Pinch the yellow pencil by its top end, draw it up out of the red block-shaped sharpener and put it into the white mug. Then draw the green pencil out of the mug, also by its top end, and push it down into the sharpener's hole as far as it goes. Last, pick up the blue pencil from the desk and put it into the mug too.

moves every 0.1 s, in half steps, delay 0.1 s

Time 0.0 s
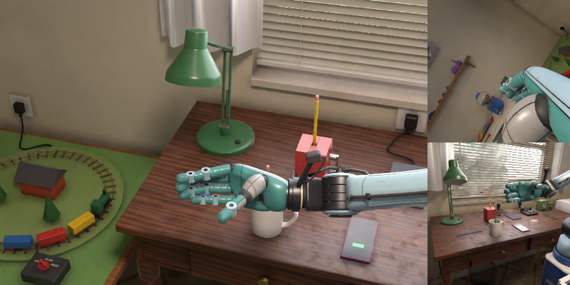C536 R491717493417493444444507582114t518487647i525624648m505625649r485625645l467623622e633677438

hold
Rm500498500
Ri497500500m500477498r500488501l500497501
Ri495500500m500448482r500451492l502474508
Ri494500499m502435454r502430465l507437495
Rm503452449r503439437l509427462
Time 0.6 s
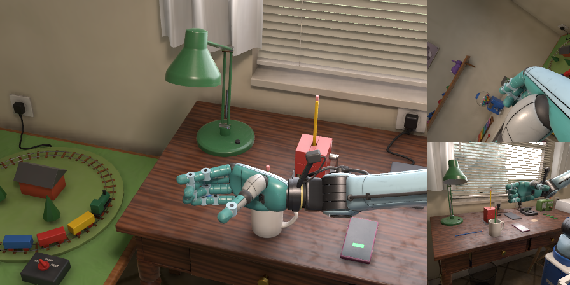C536 R491717493417493444444507582100t518487647i521623648m504586640r485593643l468608628e633677438

Rm502479462r503470443l505453445
Ri499504499l502485454
Rm500498492r500500491l500500483
Ri499500500m500500495l501501493
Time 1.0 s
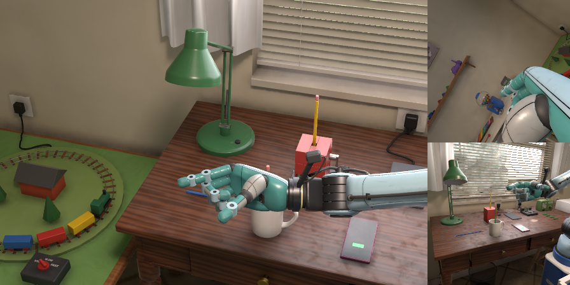C536 R491717493417493444444507583082t518487647i518621649m507552593r488547580l474546575e633677438

R508500508499506497500t500503501i500494501
R519502521500516496500t500507501i500490501m500500498r500500499
R535504536499530491500t500510501i500490500
R545504549498540488500t500511500i500490499
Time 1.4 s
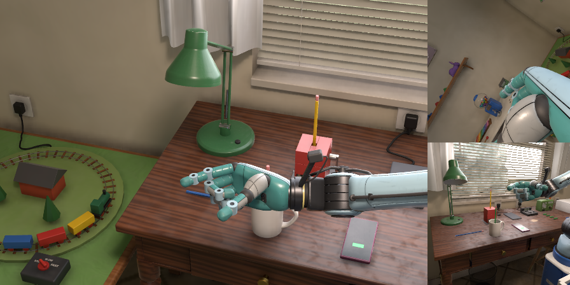C536 R492717494415494448447508585073t518492648i518614649m507552589r488547579l475547571e634677437

R550504558497546486500t500511500i500490500
R553506561498550484500t500511500i500490500
R552506558498548484500t500511500i500489500
R548506552497544486500t500511500i500489500
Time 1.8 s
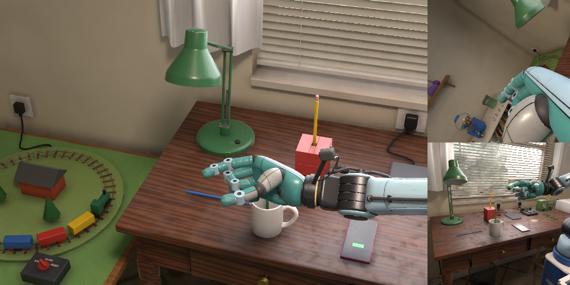C536 R499718504405500469469511594053t518506648i518602649m507552588r488547578l475547571e642681431

R543504548496540488500t500511500i500489500
R539504542498534488500t500510500i500489500
R531504535498528490500t500510500i500489500
R524504525498520490500t500510500i500488500e528548496
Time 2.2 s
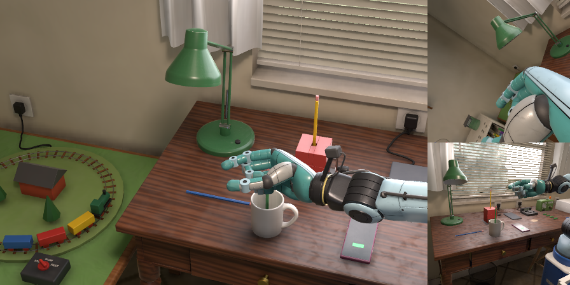C536 R505719512401506489490513599034t518519648i518588649m507552588r488547578l475547571e651690428

R520504524499518493500t500510500i500490500e514496504
R520502524499518493500t500510500i500495500e503454508
R523504529499520493500t500503500
R531506541499526491500t501509498i501488497m500500498r500501498l500500499
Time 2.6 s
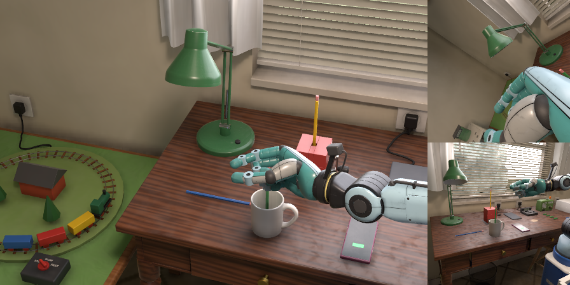C536 R508719516400510498499514599017t518530648i518578649m507551588r488547578l475547571e655694427

R542508556499532487500t500501500i500498500m500501500r500501500l500499500e488430508
R554512574501538483500t499504500i499500500m500500501e479444498
R566514590500544480500t500507499i500496499m500501500r500500499l501500500e469462485
R576516603498544478500t499500500i499502500m500500501r500500501l501500500e453474472
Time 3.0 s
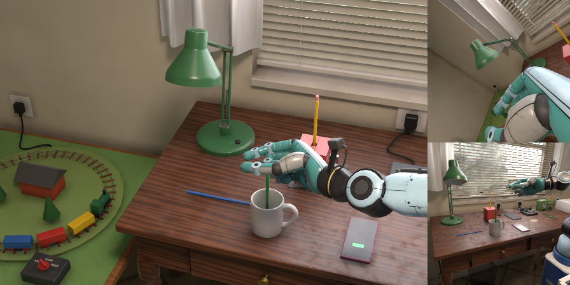C536 R515721525402516513516514598012t518534648i518575649m507552588r488548578l474546571e653683428

R584516615498542478500t500502500i500499500e434482460
R586516620498536478500t500497501i499505501e411482454
R589516624499530476500e390480456
R589516624500522478500
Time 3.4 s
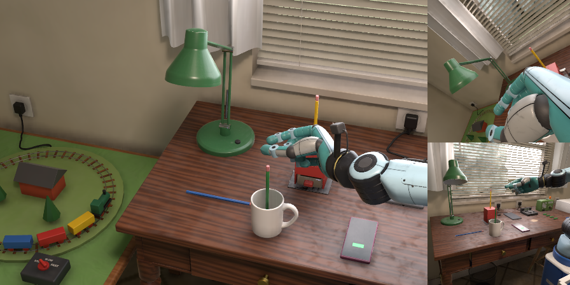C536 R527723543409527532536511593010t518536648i518574649m507552589r488548579l475546571e645680422

R588516621500514478500
R587518619500508480500
R587518619498502480500
R589520619498496480500e374534538
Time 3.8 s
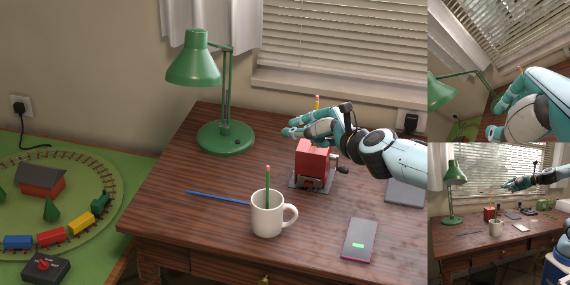C536 R540726561415537538543507590011t518535648i518576649m507552589r488548579l475546571e625681416

R592520623498494480500e384524566
R595522626500490480500e400510595
R596520629500490480500e421496617
R594520628499490482500
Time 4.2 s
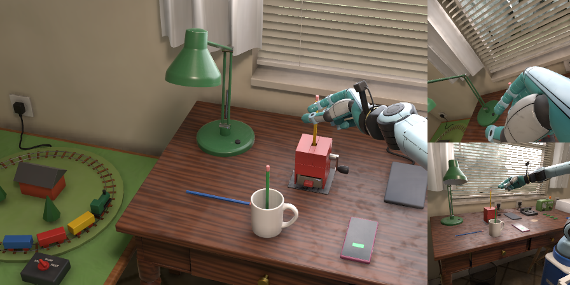C536 R553729580418546533539504592011t518535648i518576649m507552589r488548579l475546571e607685424

R593518625499490482500
R587520619499490482500
R574516602500490485500
R558514578498494488500
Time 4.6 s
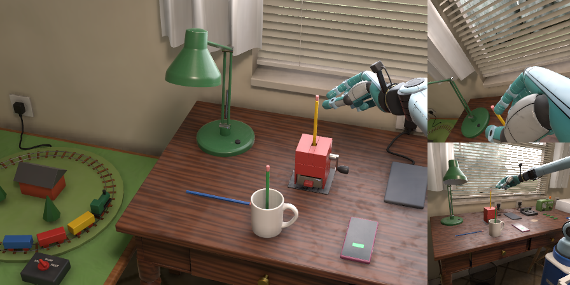C536 R567732599421554527533501594011t518535648i518576649m507552589r488548579l475546571e599682444

R536508548
hold
R507502509501500498500
hold
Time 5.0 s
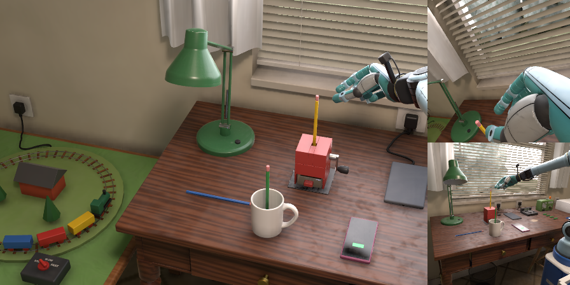C536 R573734606422557525531501595011t518535648i518576649m507552589r488548579l475546571e599681456

Ri501501500
hold
R496502498500502500500
R483510499500510500500i499500500
R468520500500520500500
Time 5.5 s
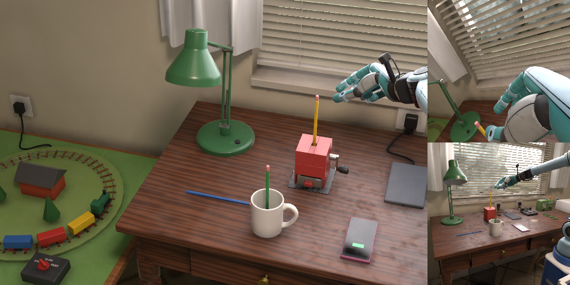C536 R573734607422558526531500595011t518535648i519576649m507552589r488548579l475546571e599681457

R449532503500530500500
R439542507500534500500
R441542512500532500500
R450536516500526500500
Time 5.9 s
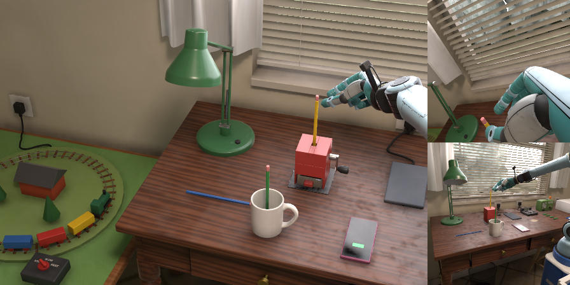C536 R566739608427557536545500589011t518535648i518576649m507552589r488548579l475546571e600681454

R467524512
R482512508502510501500
hold
hold
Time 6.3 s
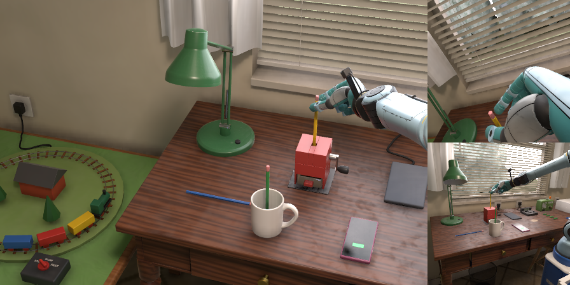C536 R561743610430557543553500585011t518535648i518576649m507552589r488548579l475546571e601678456

R500500500500500500500
hold
Rt500502500
Rt500505500i500497501
Rt500505500
Rt500505500i500496500
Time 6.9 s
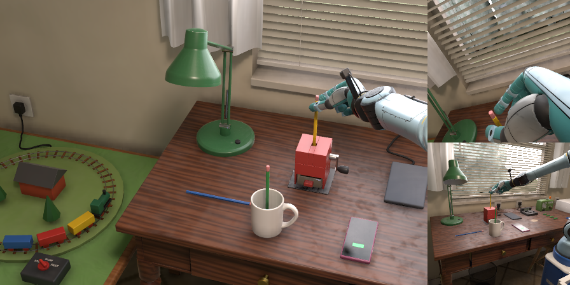C536 R561743610431557544553500585009t518537648i518576649m507552589r488548579l475546571e601679456

Rt500505500i501494500
Rt500505500i501493500
Rt500505500
Rt499505500i500493500
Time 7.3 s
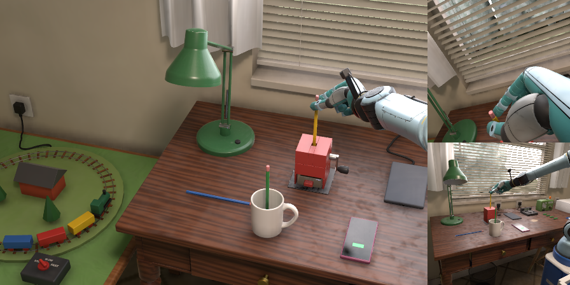C536 R561743610431557543553500585000t518543648i519569650m507552589r488548579l475546571e601679456

Rt499501499i500496499
Rt500504498i501493497m500500498r500500498l500501499
R500500500t500505498m500500496r500500496l500500497
Rt501510498i501493498
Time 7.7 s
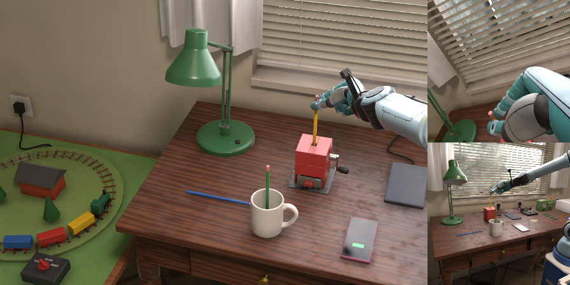C536 R561743610431557543553500585000t518543648i519565650m507552588r488548579l475546571e601679456

Rm500500496r500500496l501500497
Ri501492498m500500496r500500497l501501497
Rt501507498m500500496r500500497
hold
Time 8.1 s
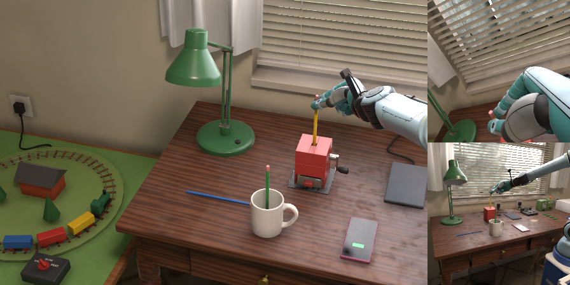C536 R561743610431557544553500585000t518545648i519566651m507552583r488548574l475547567e601679456

Rm500500497r500501498l500501498
R500496500
R500480500
R500456500
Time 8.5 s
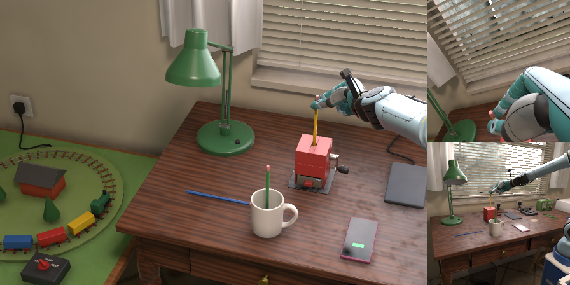C536 R561743610431557543553500585000t518545648i519565650m507552579r488549571l475548564e601679456

R500426500
R496408494498498499500
R478414476496490500500
R457436452492480503500
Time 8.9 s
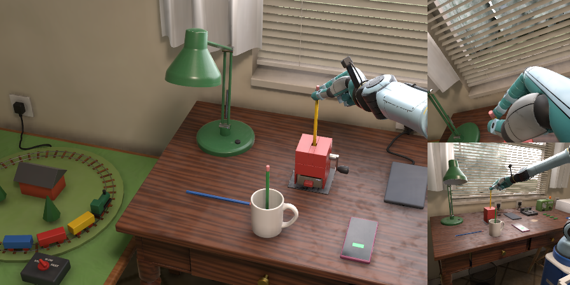C536 R561734610431557544553500585000t518545648i519565650m507552579r488549571l475548564e601671455

R435468427490470504500r500501499
R420494410489462506500
R412512400488458508500
R406524398486456507500
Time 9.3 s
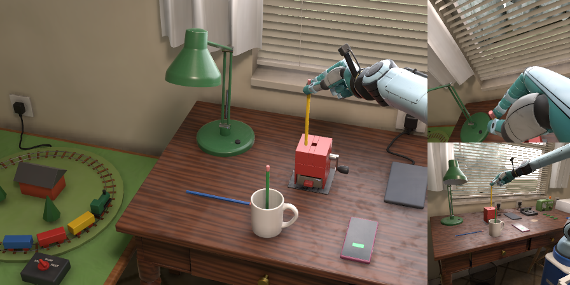C536 R553726600425558532543505590000t518545648i519565650m507552579r489549570l475548564e602667450

R407528401486456507500
R409530406487458505500
R425526421489466506500
R441520439491472505500
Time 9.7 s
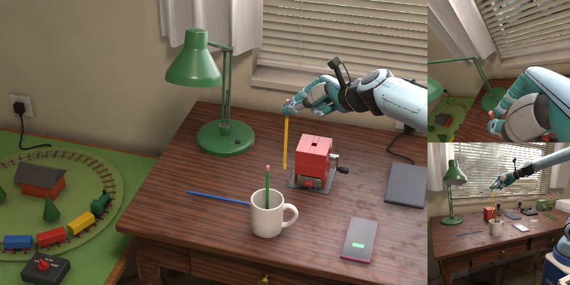C536 R538730584418557511522512597000t518545648i519565650m507552579r489550570l475548564e604669445

R463514463
hold
R492502492
hold
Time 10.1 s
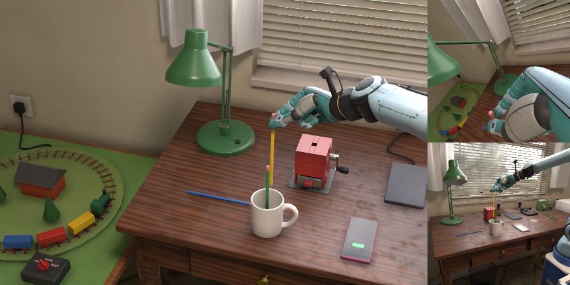C536 R531733576417555500510516598000t518545648i519565650m507552579r489550570l475548564e605670444

hold
R500502500
R500516500497500501500
R498536499496502500500
R498564499
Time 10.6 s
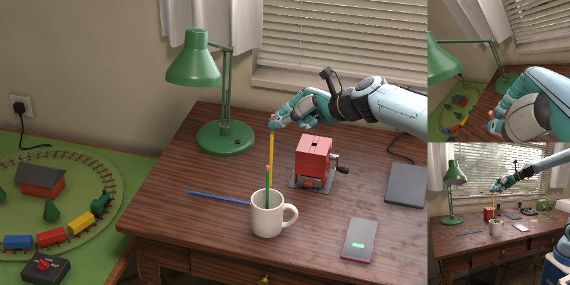C536 R531733576416555499510516598000t518545648i519565650m507552579r489550570l475548564e605670445

R497584497
R498598495
R499602493
R500588494
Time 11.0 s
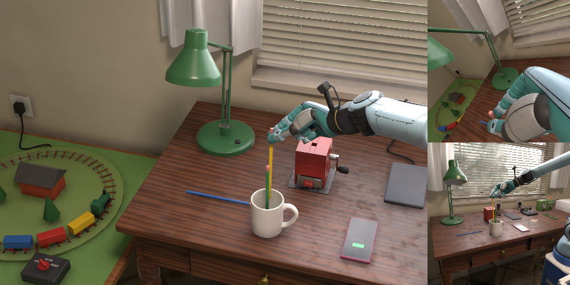C536 R530744575416555498510518598000t518545648i519565650m507552579r489550570l475548564e604672448

R500572494
R500554496
R500542496
R501528498
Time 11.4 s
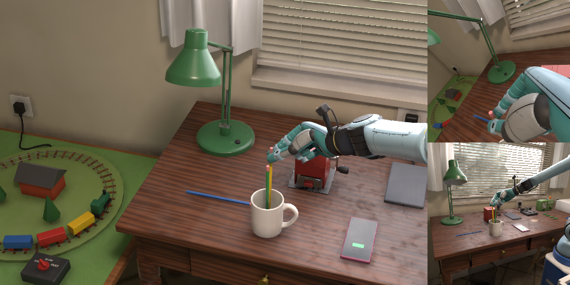C536 R530757574416555498510518598000t518545648i519565650m507552579r489550570l475548564e604676450

hold
hold
hold
hold
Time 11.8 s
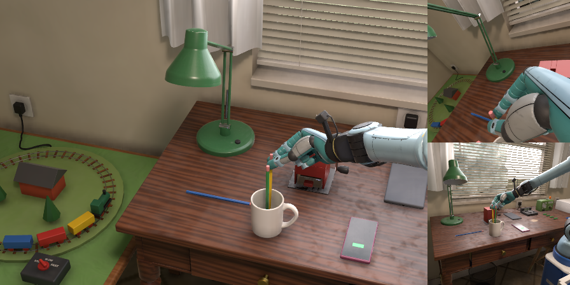C536 R530760574416555499510518598000t518545648i519565650m507552579r489550570l475548564e603678451

R501500503t501504499i501496499
R500500504t500501500i500499500
R501500507t500499500i500501500
hold
R502500505t500499500i500501500
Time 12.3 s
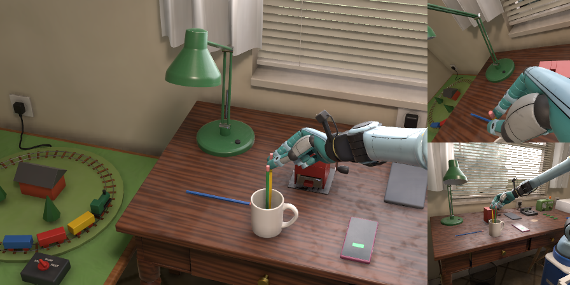C536 R530760575416555499510518598000t518544649i519567651m507552579r489550570l475548564e603677451

R505498504t500499500
R518488503t500495499i499505499m500500501
R533476499500502500500t500492499i499509499m500500503r500498503l500499502
R543466481503508497500t500492499i499510499m500501505r500499506l500500503
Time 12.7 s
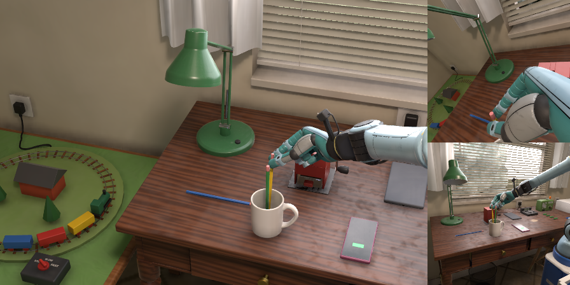C536 R532759576416555499510518598002t518541648i519568650m507552579r489550570l475548564e603677452

R540460460509516493500t500495500i499506500l500500504
R522468438516526487500m500501504r500500505l500500503
R498478421522532483500
R472498426522532483500t500501500m500500502l500500502
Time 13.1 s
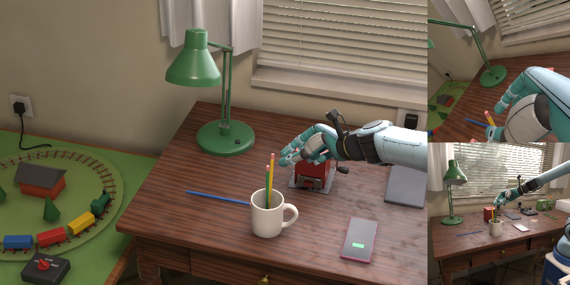C536 R537754570419558509520513597013t518534648i518577650m507553585r489548577l474548568e606677441

R453516441519528486500m500500502l500500502
R446530469512520492500r499500501
R447536491m500499502l501499501
R462528502
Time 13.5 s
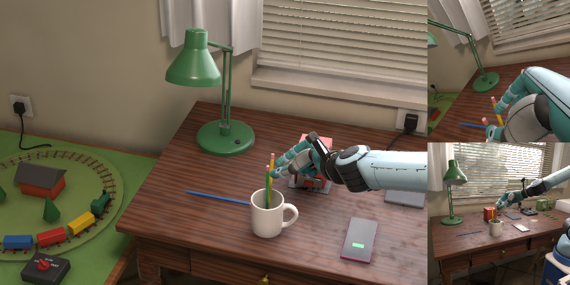C536 R531757563426562526534502594012t518535648i518576650m508553587r488548578l474548570e617677434

R477518503
hold
hold
hold
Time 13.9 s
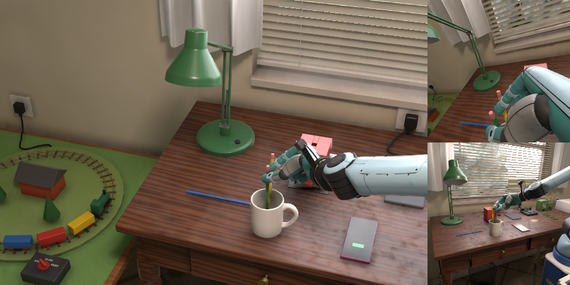C536 R527760563426562527535501594011t518535648i518576650m508552588r488548579l475547570e617678439

hold
Rt500503500i501495500
Rt500505500i501494500
R499500502i501493500
Rt500504500i500494500
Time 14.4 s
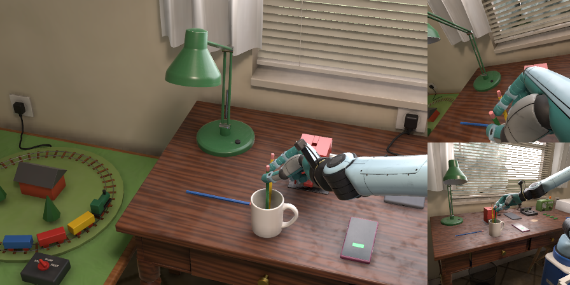C536 R527760563426562527535501594005t518539648i519572650m508552588r488548579l475547570e617678439

Rt500504500i500494500
Rt500504500i501494500
Rt500504500i501493499
Rt499500500i501496499
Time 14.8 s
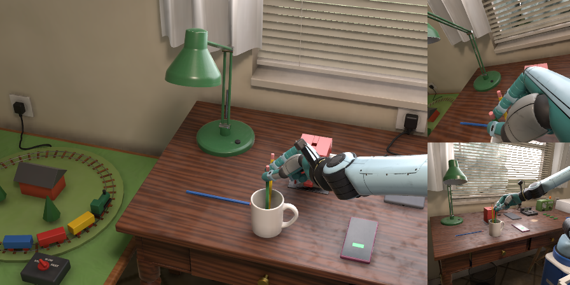C536 R527760563426562527535501594000t518543648i519566650m508552588r488548579l475547570e617678439

Rt500504499i501495498m500500499r500500499
Rt501506498i501495498m500500496r500500496l500500497
Rt501508498i501494498
Rm500500496
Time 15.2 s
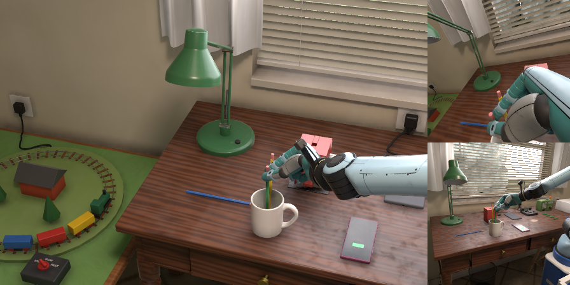C536 R527760563426562527535501594000t518543648i520564649m508552586r488548576l474547569e617678439

Rt501506498m500500496r500500497l501501497
Rm500500496r500500497
hold
Rm500500498r500501498l500501498
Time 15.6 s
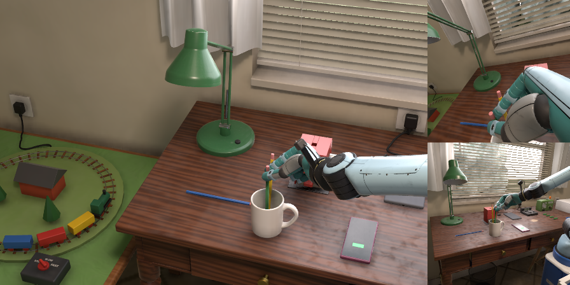C536 R527760563426562527535501594000t518543648i520564650m508552581r488548573l475548565e617678439

hold
R500490500501496498500
R500470500501490498500r500502498
R501438503501482498500
R501400503500474500500
R502370505500470500500e484442472
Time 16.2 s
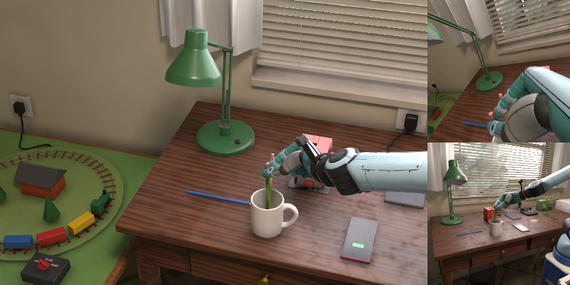C536 R527756563425562524532501595000t518543648i520564650m508552579r488550570l474549564e617676438

R502352505500472500500e486446466
R513350510500480500500
R531352519
R554362531
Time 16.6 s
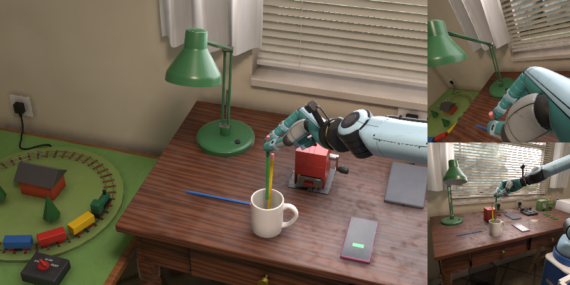C536 R527735564422562514518500598000t518543648i520564650m508552579r488550570l474549564e615668433

R574374546498504499500
R589390561498510499500
R596406577498514499500
R598428593500516500500
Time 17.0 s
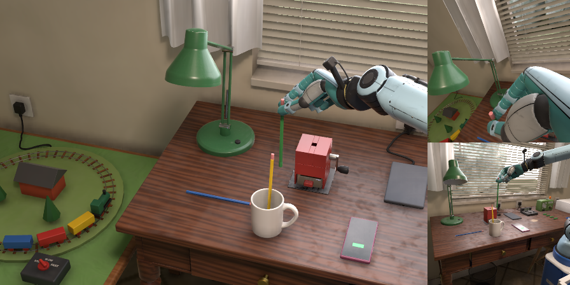C536 R537715570423562513518501598000t518543648i520564650m508552579r488550570l474549564e611666429

R594456608500518500500
R586488620500520500500
R574522628500520500500
R559552629500520500500
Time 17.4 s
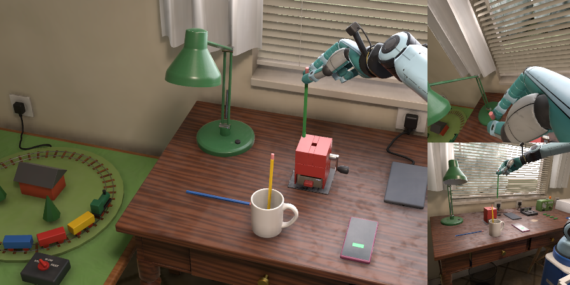C536 R551706585424562519526502597000t518543648i520564650m508552579r488550570l474549564e603664436

R545576625500518500500
R531586608500516500500
R519586579
R510570548
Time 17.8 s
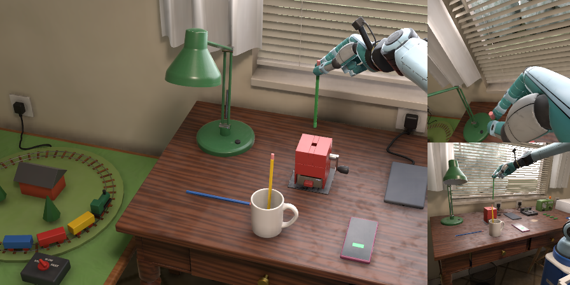C536 R560715604426562525534502594000t518543648i520564650m508552579r488550570l474549564e600662453

R505546524
hold
hold
R500504500501502498500
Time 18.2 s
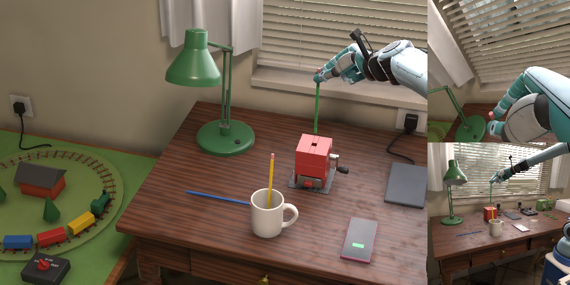C536 R561724610427562527537502593000t518543648i520564650m508552579r488550570l474549564e600662461

hold
R498500499500502500500
hold
hold
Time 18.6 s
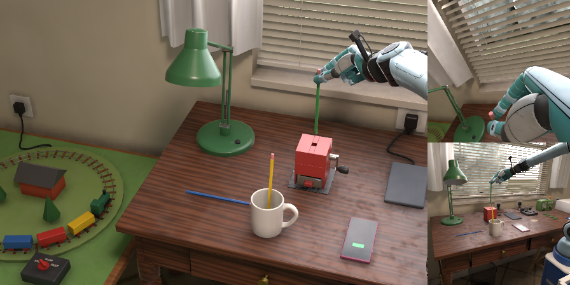C536 R561724611427562528537502593000t518543648i520564650m508552579r488550570l474549564e600662460

R500500500
R500506500
R500518500
R497530501
R497538501
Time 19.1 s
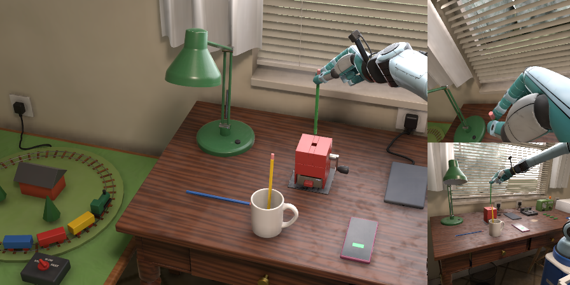C536 R561725611427562529538502593000t518543648i520564650m508552579r488550570l474549564e600662461

R497540501t502506499
R500534500
R500530500
R501522498
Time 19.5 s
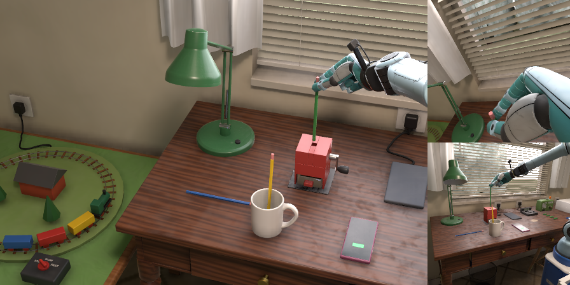C536 R560730611427562529538502593000t519543648i520564650m508552579r488550570l474549564e600663462

R500518500
hold
R500508500
hold
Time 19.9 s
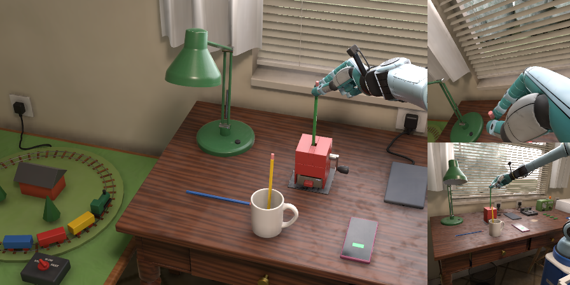C536 R561733611427562529538502593000t520543648i520564650m508552579r488550570l474549564e600664463

hold
hold
R501496498501498498500
R501494498503496497500
R501500498
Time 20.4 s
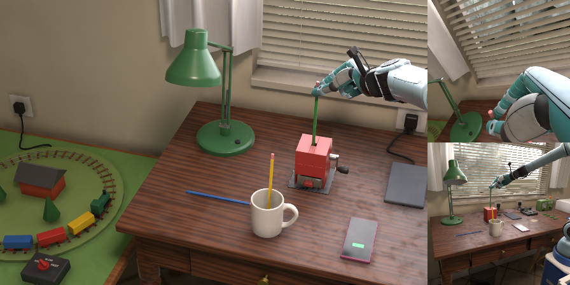C536 R561734611427562528537502593000t520543648i520564650m508552579r488550570l474549564e600664463

R501506498
R501508498t499506498i500495499
hold
R500506500
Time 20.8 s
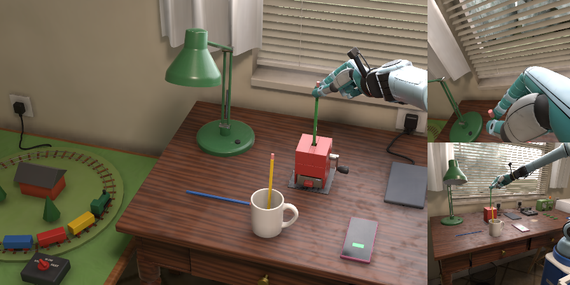C536 R561734610427563528536500593000t520544648i519565650m508552579r488550570l474549564e600664463

Ri501493497
hold
hold
R500484500
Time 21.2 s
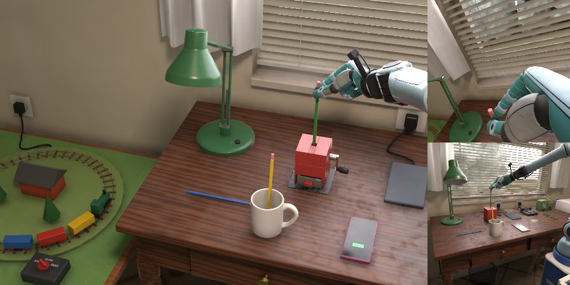C536 R561734610427563528536500593000t519544648i519564650m508552579r488550570l474549564e600665463

R500468500
R500454500
R500452500
R500464500
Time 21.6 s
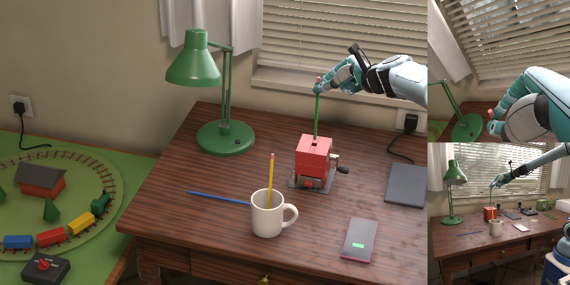C536 R561730610427563528536500593000t519544648i519564649m508552579r488550570l474549564e600664462

hold
hold
hold
hold
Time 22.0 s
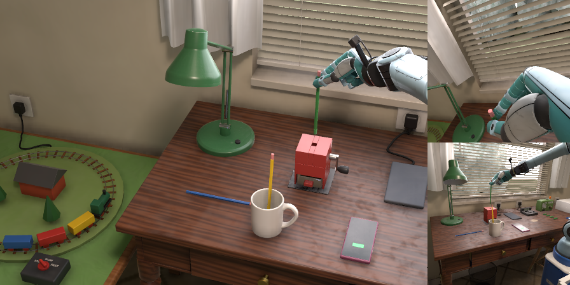C536 R561727610427563528536500593000t519544648i519564649m508552579r488550570l474549564e600663461

R498514499497502501500
R497526501496504500500
R497538501
R499538502496504500500
R500528500
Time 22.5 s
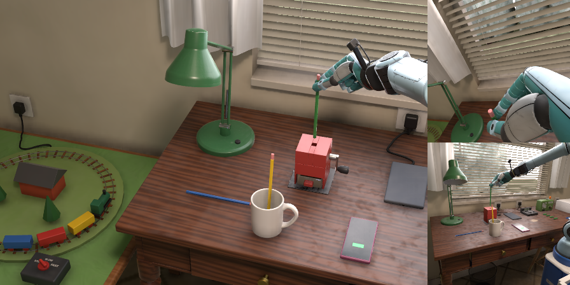C536 R561730611428563528538502593000t519544648i519564649m508552579r488550570l474549564e600663462

hold
hold
hold
hold
R500504500
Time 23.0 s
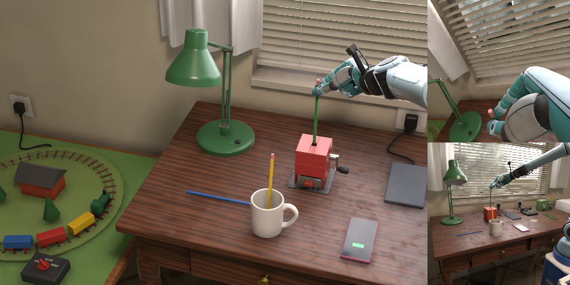C536 R561733611428563528538503592000t519544648i519564649m508552579r488550570l474549564e600663463

R500508500
R500512500
R500512500
hold
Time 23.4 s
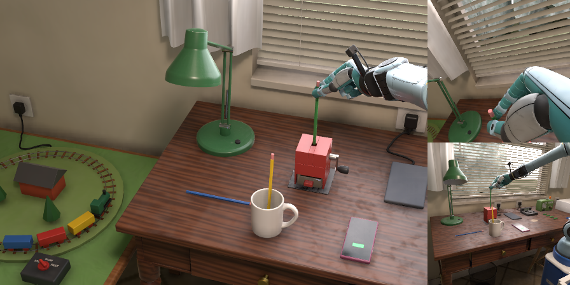C536 R561734611428563528538503592000t519544648i519564649m508552579r488550570l474549564e600664463

hold
hold
hold
R500516500
R500530500
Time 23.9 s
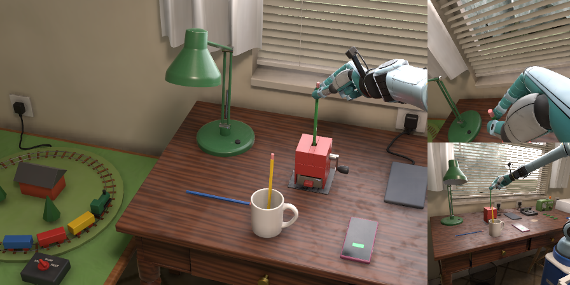C536 R561735611428563528538503592000t519544648i519564649m508552579r488550570l474549564e600664463

R500544500
R500548500
R500542500t499506498
R500534500
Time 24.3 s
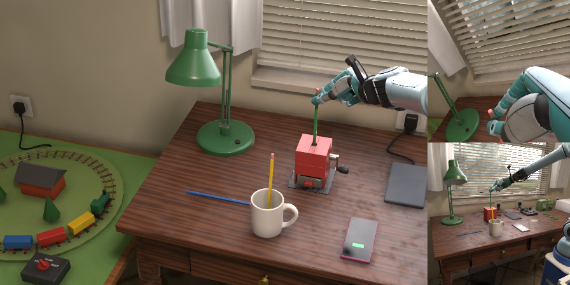C536 R561740611428563528538503592000t519544648i519564649m508552579r488550570l474549564e600665465

R500524500
hold
hold
hold
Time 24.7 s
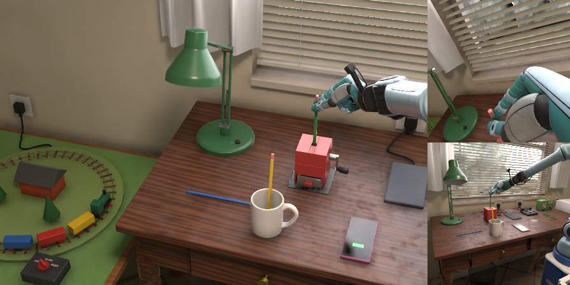C536 R561745611428563528538503592000t518543648i519564649m508552579r488550570l474549564e600667466

hold
R498504499
R498506499
hold
R500506500
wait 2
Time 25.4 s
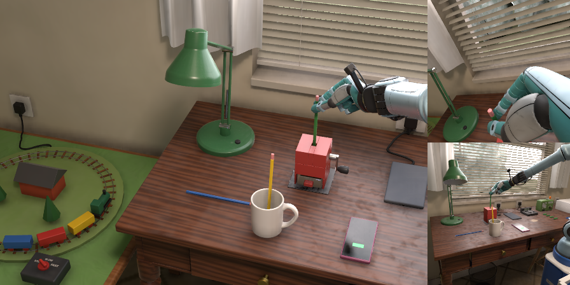C536 R561745611428563528538503592000t518543648i519564649m508552579r488550570l474549564e600667466

hold
Rt500505499i500498500
Rt500492502i499514503m500500501r500500501
Rt500475504i498529504m500500503r500499502l501499501
Rt498456502i498546501r500500504l500500502
Rt501453498i499544497m500500503r500498507l501497504
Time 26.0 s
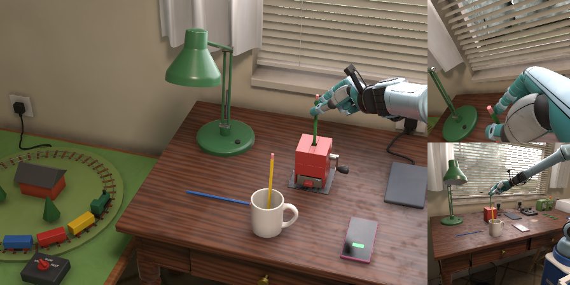C536 R561746611428563528538503592021t518529651i518584653m508552581r488549571l475548564e600668466

Rt501467495i501529495m500500503l501498504
Rt501483496i501517496m500500506r500498504l500499504
Rt500493498r500500502l500500502
Rl500500502
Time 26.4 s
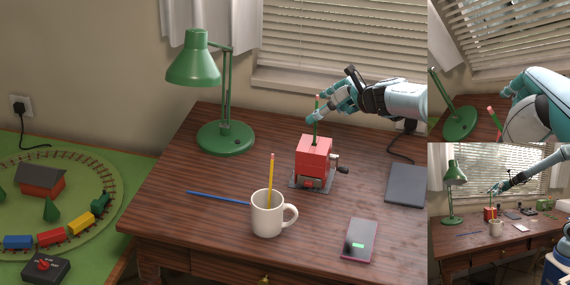C536 R561746611428563528538503592079t518489647i518619649m508552586r488547578l475546569e600668466

hold
R505494498t500507501i500496501
R516478494t500511501i500492501
R522456483501500498500t500513501i500490501
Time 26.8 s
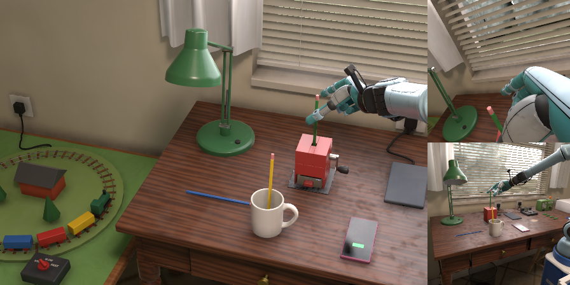C536 R561745610428563528538503592078t518491648i518621649m508552588r488548579l475546571e600668466

R522430464498500495500t500512500i500490500
R510418446498498490500t500511500i500490500
R485422433495498487500t500510499i500490500
R462434426494498482500t500510495i500490497
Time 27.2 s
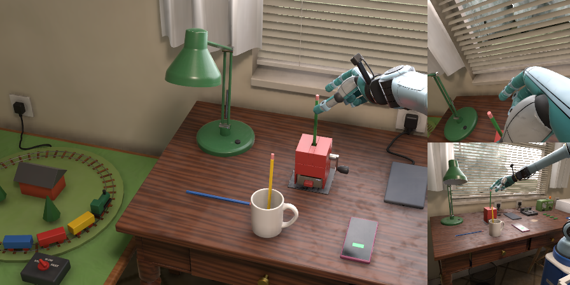C536 R564735605429565528538502592056t518506648i518607649m508552588r488548579l475546571e600664459

R442450426493498480500t500511487i500489491
R432462428491498479500t501511483i500489486
R427470435491496479500i501490483
R421480439490496476500t501506492i501491489
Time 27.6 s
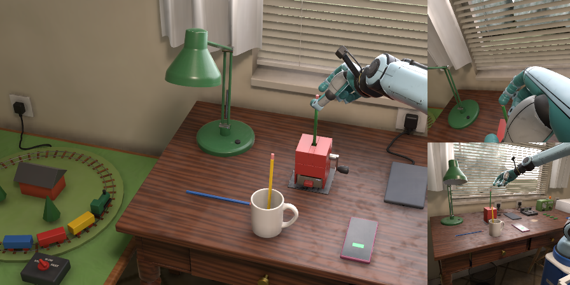C536 R556728594436573525538502593034t519520634i518592638m508552588r488548579l475546571e602662447

R411492443491496475500t501507496i502491494
R399506447490498472500t501510498i501490499
R389530460489498469500t501509499i502489500
R379554473490498468500i500495500
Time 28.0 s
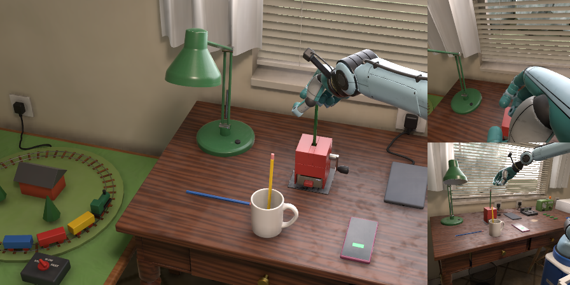C536 R543728584446582520537502593019t520529628i520580629m508552588r488548579l475546571e607661445

R379578493490496468500t500505500i500496500
R382594507490496468500t500499500
R389606521490496472500t500501498i502492497m500500498r500500498l500501499
R395614528489496474500t500498500i500499500m499500500r499500500l500500501
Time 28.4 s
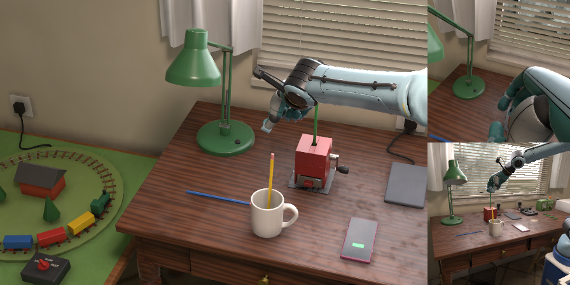C536 R525740583462591514536500593012t520534628i521575630m508552588r488548579l475546571e604660458

R399618534491498475500t500503500m500500501l500500501
R402620537491498475500t500503500i499500500m500500501l501500500
R402620537493498475500t501509496i501492496m500500497r500500497l501501497
R402620537492496477500t500501500i500501500m499500500r501500500l501500500
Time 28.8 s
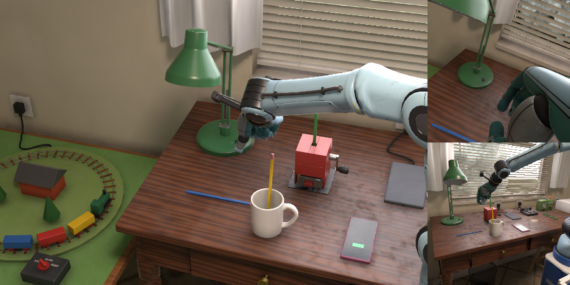C536 R510758588475596509535500594008t521536627i521573629m508552588r488548578l475546571e589662476

R402620537492496477500t500500501m500500501l500500501
R403620535492498477500r500500502
R403620535493498475500t500499501
R407616535493498475500
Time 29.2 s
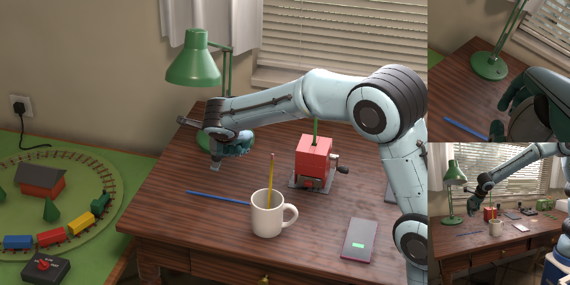C536 R496776593487599504533500594008t521538628i521574629m508552588r488548578l474547571e570668493

R418602531493498480500
R435582525494498484500
R457554515
hold
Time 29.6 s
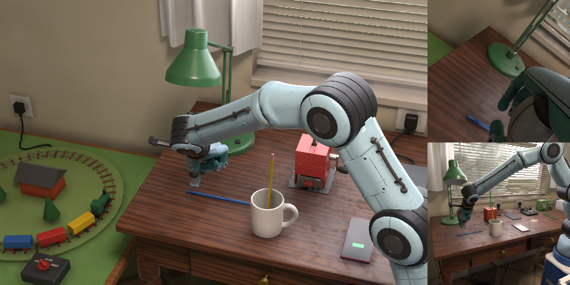C536 R484791597499600500532500595008t521537628i521574629m508552588r488548579l474547571e552679505

R490512502501500498500
R497504501
hold
hold
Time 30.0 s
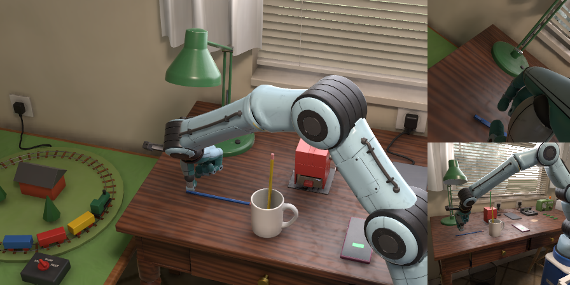C536 R482794598500600500532500595008t521537628i521574629m508552588r488548579l474547571e548681507

R503518499
R506536500
R506552500
R506556500e482510518
R504552500
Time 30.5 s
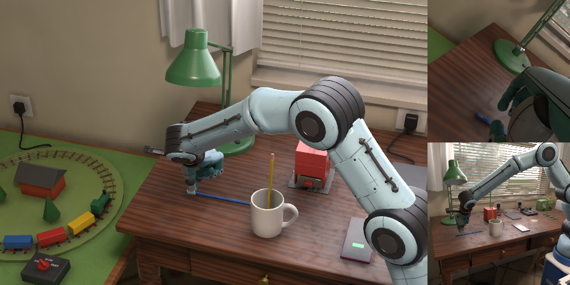C536 R483798598500600500532500595008t521537628i521574629m508552588r488548579l474547571e547683508

R503546499
R500532500
hold
R500508500
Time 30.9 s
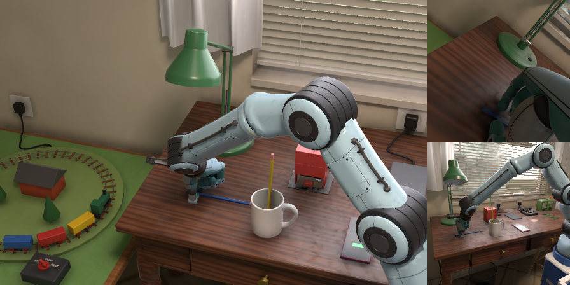C536 R483805598500600500532500595008t521537628i521574629m508552588r488548579l474547571e545684511

hold
Ri499501502
Rt500500501
Rt500502501i500500502
Rt500505500i500496501
hold
Ri500496501
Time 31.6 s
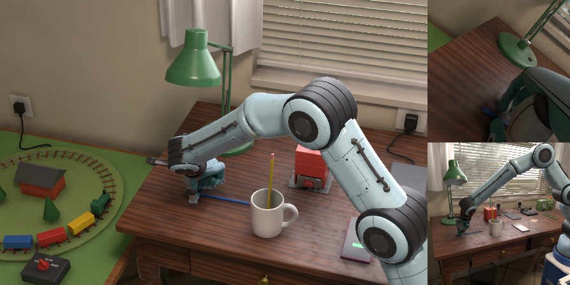C536 R483805598500600501532499595004t520540628i521572629m508552588r488548579l474547571e545684511

Rt500502500i500496501
Ri500496501
Rt500502501i500496501
Rt500503500i500496501
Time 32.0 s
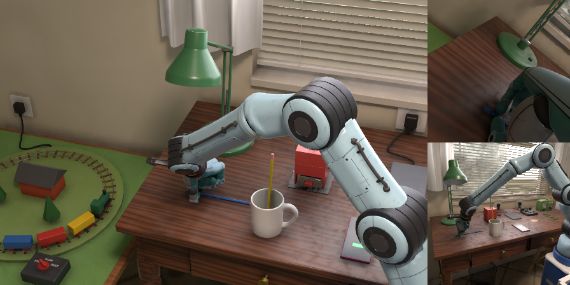C536 R483805598500600501532499595000t520542628i522568629m508552588r488548579l474547571e545684511

Rt500504500i500496501
Rt500504500i500496501
Rt500500499i500499500
Rt501502498i501498498m500500497r500500497l501500498
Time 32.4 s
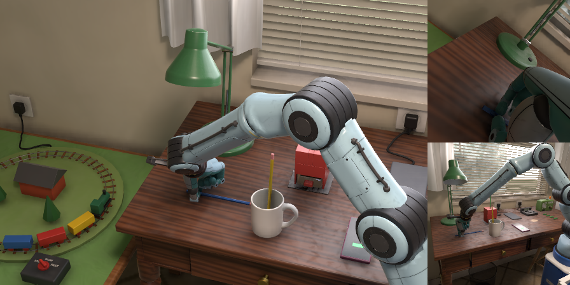C536 R483805598500600501532499595000t520545628i522565630m508552588r488548579l474547571e545684511

Rm500500496r500500496l501500497
Rt501504499i501497499
Rt500503499i500497500m500500496r500500496l501500497
Rm500500496l501501497
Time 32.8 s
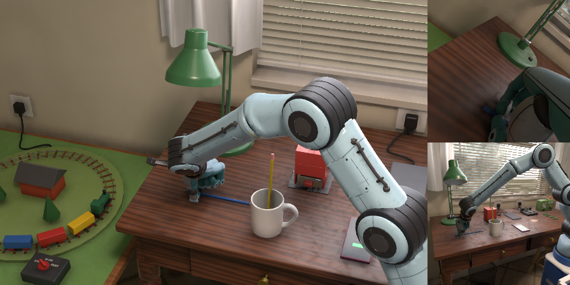C536 R483806598500600501532499595000t521545627i523565628m508552584r488548575l475547568e545684511

Rr500500497
Rm500500496r500501497l500500497
hold
R501504498m500500497r500501497l500501497
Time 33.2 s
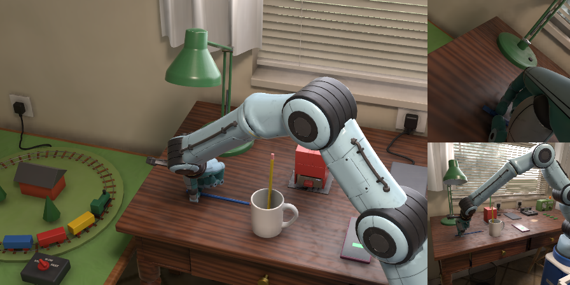C536 R483805598500600501532499595000t521545627i522565629m508552580r488548571l475547565e545684511

R501490498
R499472497m500501498r500501498
R492448492500498504500
R483424489502496510500t501503499r499502499
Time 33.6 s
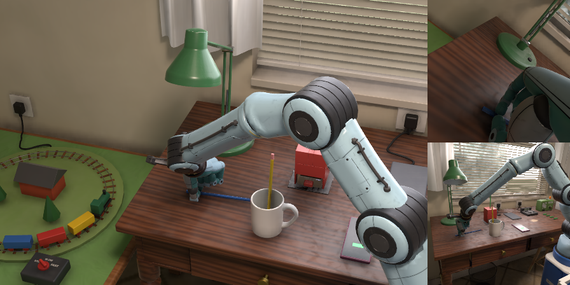C536 R483804598500600500532500595000t521545627i522564629m508553577r488549569l475549562e545684510

R467408475506492518500
R450396464509490525500
R438390450513486536500
R436386441515484541500
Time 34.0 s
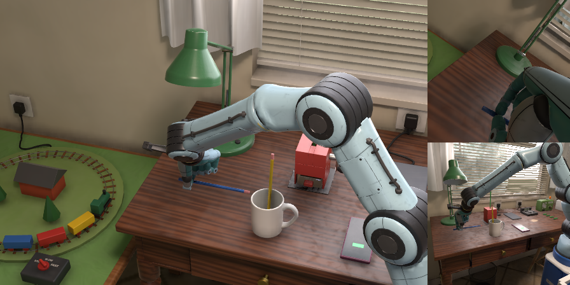C536 R478790594491599503529499596000t521545627i522564629m508553576r488550568l475549562e550679505

R445388434516482546500
R455390431517482548500
R473394430517480548500
R488400430517480548500
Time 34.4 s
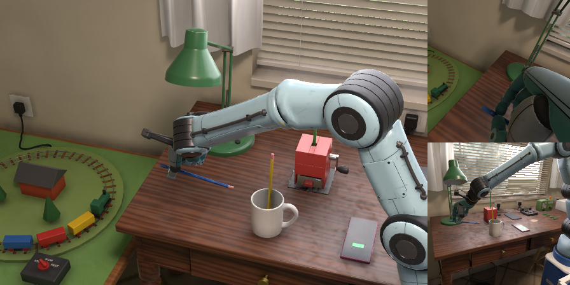C536 R468773585467594510520496598000t521545627i522564629m508553576r488551568l475549562e560671493

R508406428517480548500
R524414428515480547500
R536430435513482542500
R543446444511486537500e595498433
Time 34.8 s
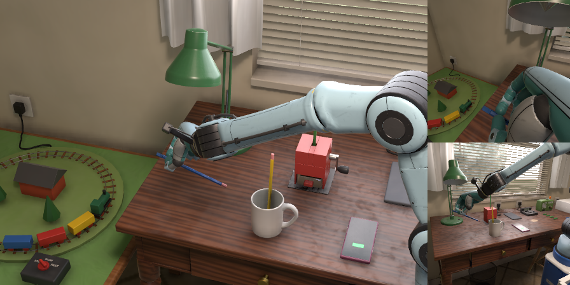C536 R468758575444582514512491599000t521545627i522564629m508553576r488551568l475549562e575665482

R546460452508488532500
R546466458508490527500
R542474466506490522500
R540480471506492518500
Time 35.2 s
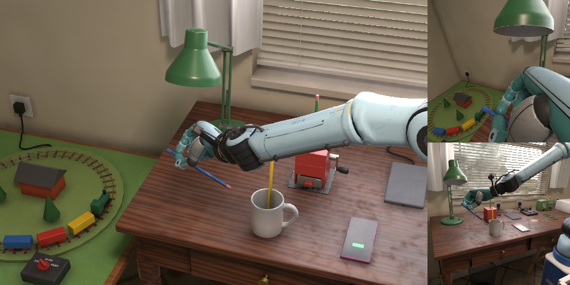C536 R474750568430570514507488599000t521545627i522564629m508553576r488551568l475549562e590666472

R540486476505494515500
R540486478505494515500
R539486479505494515500t500503499i500496498
R537486479505494515500
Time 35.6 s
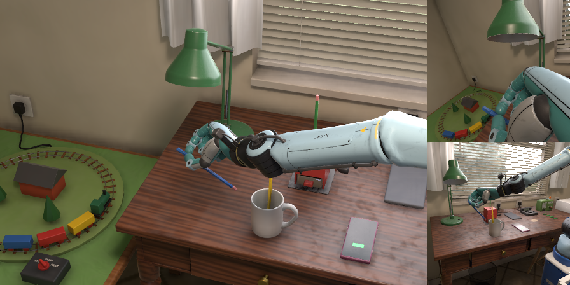C536 R480747564424564513504486599000t521545627i522564629m508553576r488551568l475549562e600674464

R542488478505494515500
R548490479505496515500
R552490478505494515500
R555492477507494514500
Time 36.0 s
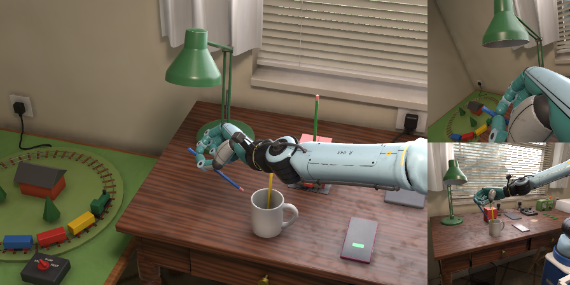C536 R486745560419557512503483599000t521545628i522564629m508553576r488551568l475549562e610687455

R555492477507494514500
R557492478506494516500
R561494478505494515500e541604433
R553496481505496513500e531586441
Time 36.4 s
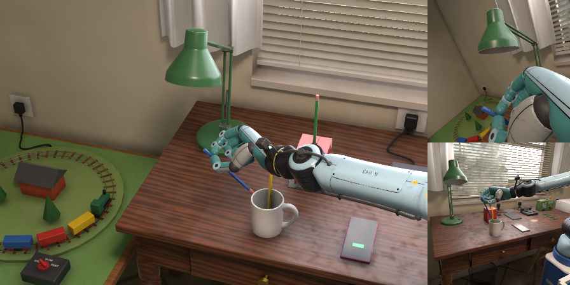C536 R494744557414550511501480598000t521545628i522564629m508553576r488551568l475549562e618704445

R536496487e518554462
Re508526482
hold
hold
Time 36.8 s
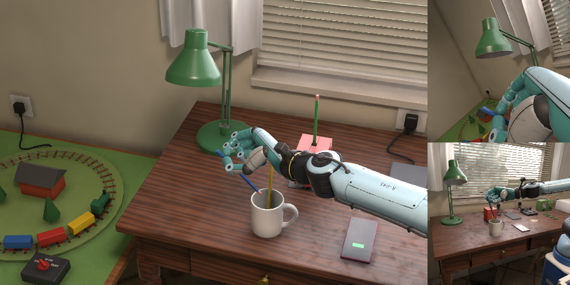C536 R500743555412546511501478598000t521545628i522564629m508553576r488551568l475549562e622715438

hold
hold
R506514502496500505500e497506497
R513528505494500508500e494508493
R525554508494500508500e489508491
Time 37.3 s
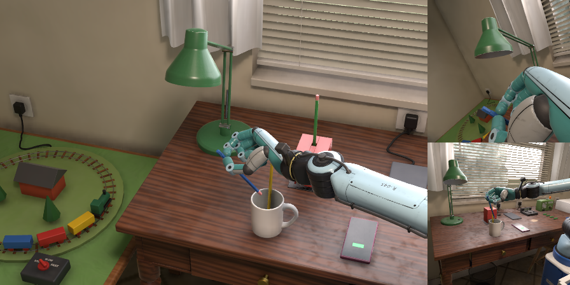C536 R500743555411545510501479598000t521545628i522564629m508553576r488551568l475549562e622715437

R534576512e485504489
R543590516e480498492
R546598515e476494496
R544590514e473490502
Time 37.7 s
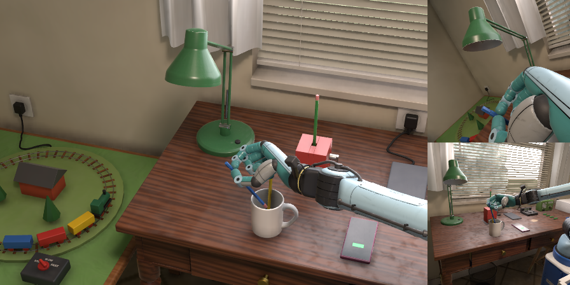C536 R505755557410543509501481598000t521545628i522564629m508553576r488551568l475549562e620716436

R536576513e475486507
R528558510e479486509
R521544507e483488510
R516530504e489492506
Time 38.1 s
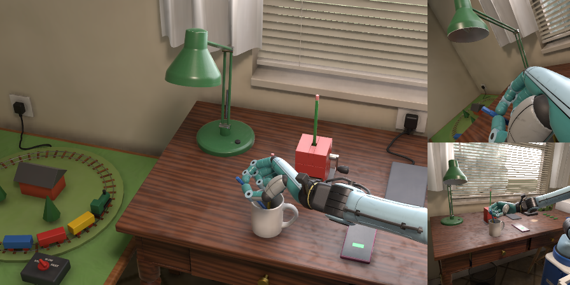C536 R511766559410542509501481598000t521545628i522564629m508553576r488551568l475549562e617714436

Re491496505
R504508502
R502504501
hold
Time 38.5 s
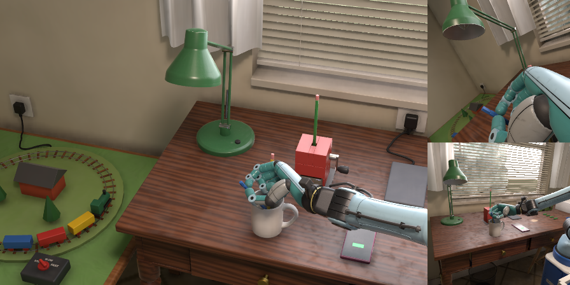C536 R512769559410542509501481598000t521545628i522564629m508553576r488551568l475549562e615713437

hold
Ri501496498
Rt500501500i500498499
Rt500499500i500501500e498490504
hold
Rt500499500
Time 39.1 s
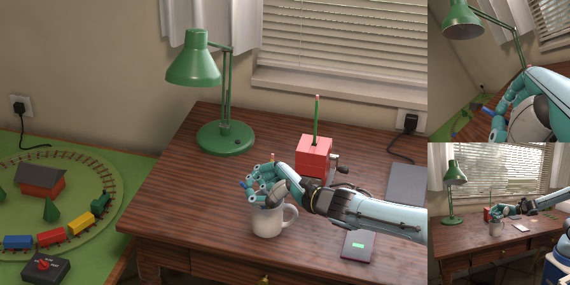C536 R512769559410542509501481598000t521545628i522564630m508553576r488551568l475549562e615713437

Rt500499500i500501500
R500498500t500497500i499503500m500500501r500500501l500500501
Rt500494500i499507500m500501504r500497504l500499504
Rt500491500i499510500m500501505r500497505
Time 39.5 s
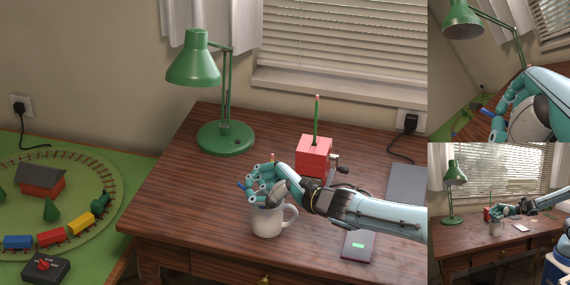C536 R512770559410542509501481598000t520543628i522566630m508553577r488551568l474549562e615712438

Rt500489500i499512500m500501505r500497505
Rt499488500i498512500m500497506r501498504l500500502
Rt499490502i498511500m499498507r500500502l500500502
Rt499494500i499507500r500500502
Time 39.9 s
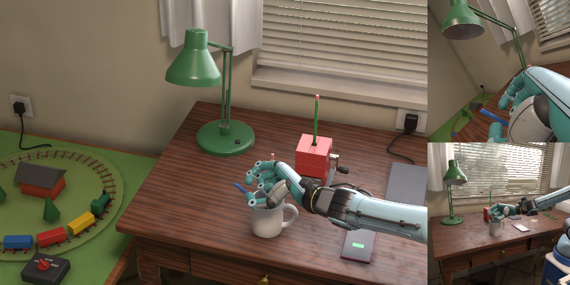C536 R512769559410542509501481598017t520531628i521579630m508553583r488547574l474548566e615712438

Rr500500502l501500502
Rm500500501r500500502l501500502
R502498501r500501502e499494502
Rl500500502e497486503
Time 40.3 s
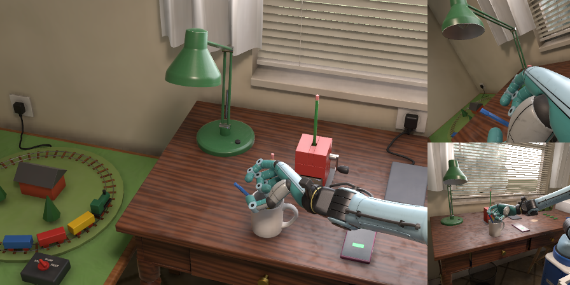C536 R512769559410542509501481598026t519526628i520586630m507552588r488547577l475547569e615712438

R512490498r500501501l500499501e496472500
R523482497e493456495
R539462495l501499501e492440482
R554444494496502498500
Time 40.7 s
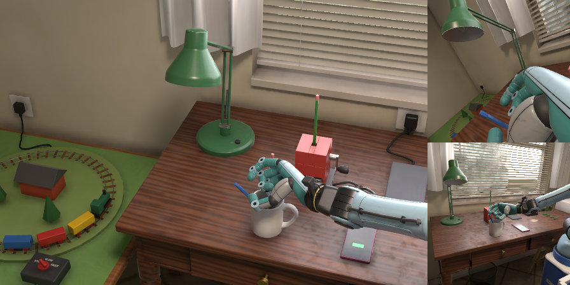C536 R514768559410542510502481598026t519526628i520586630m507552588r488548578l474547570e614708438

R563420494491504496500
R566404493484508491500
R564394492479510487500
R560394492476510486500
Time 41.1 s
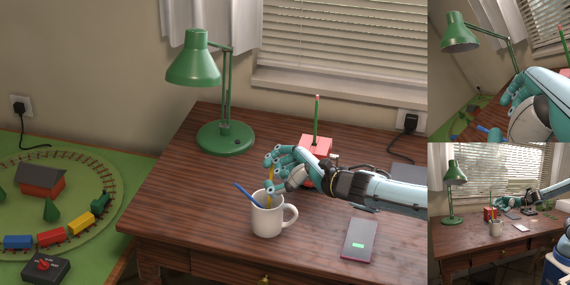C536 R524756558411545510504486599026t519526628i520586630m507552588r488548579l475546571e614696432

R556400495476510486500
R548416498479510487500
R539434499485508489500
R526458500490504492500
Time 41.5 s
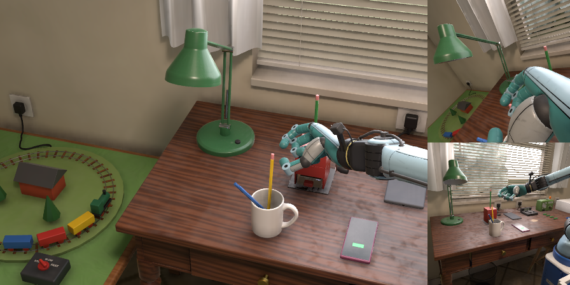C536 R532741557415552509509497600026t519526628i520586630m507552588r488548579l475546571e613678425

hold
hold
R502498501498500499500
hold
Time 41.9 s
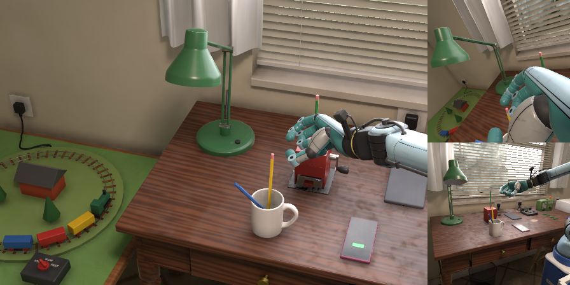C536 R535738557417554509510500599026t519526628i520586630m507552588r488548579l475546571e613674423

R500500500
hold
hold
hold
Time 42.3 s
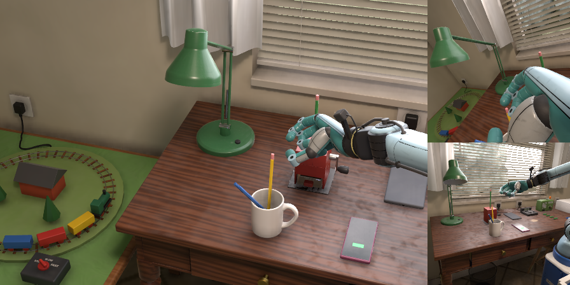C536 R535738557417554509510500599026t519526628i520586630m507552588r488548579l475546571e612673423

hold
hold
hold
hold
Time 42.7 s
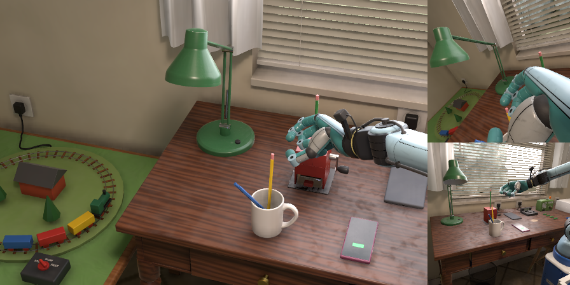C536 R535738557417554509510500599026t519526628i520586630m507552588r488548579l475546571e612673423

done
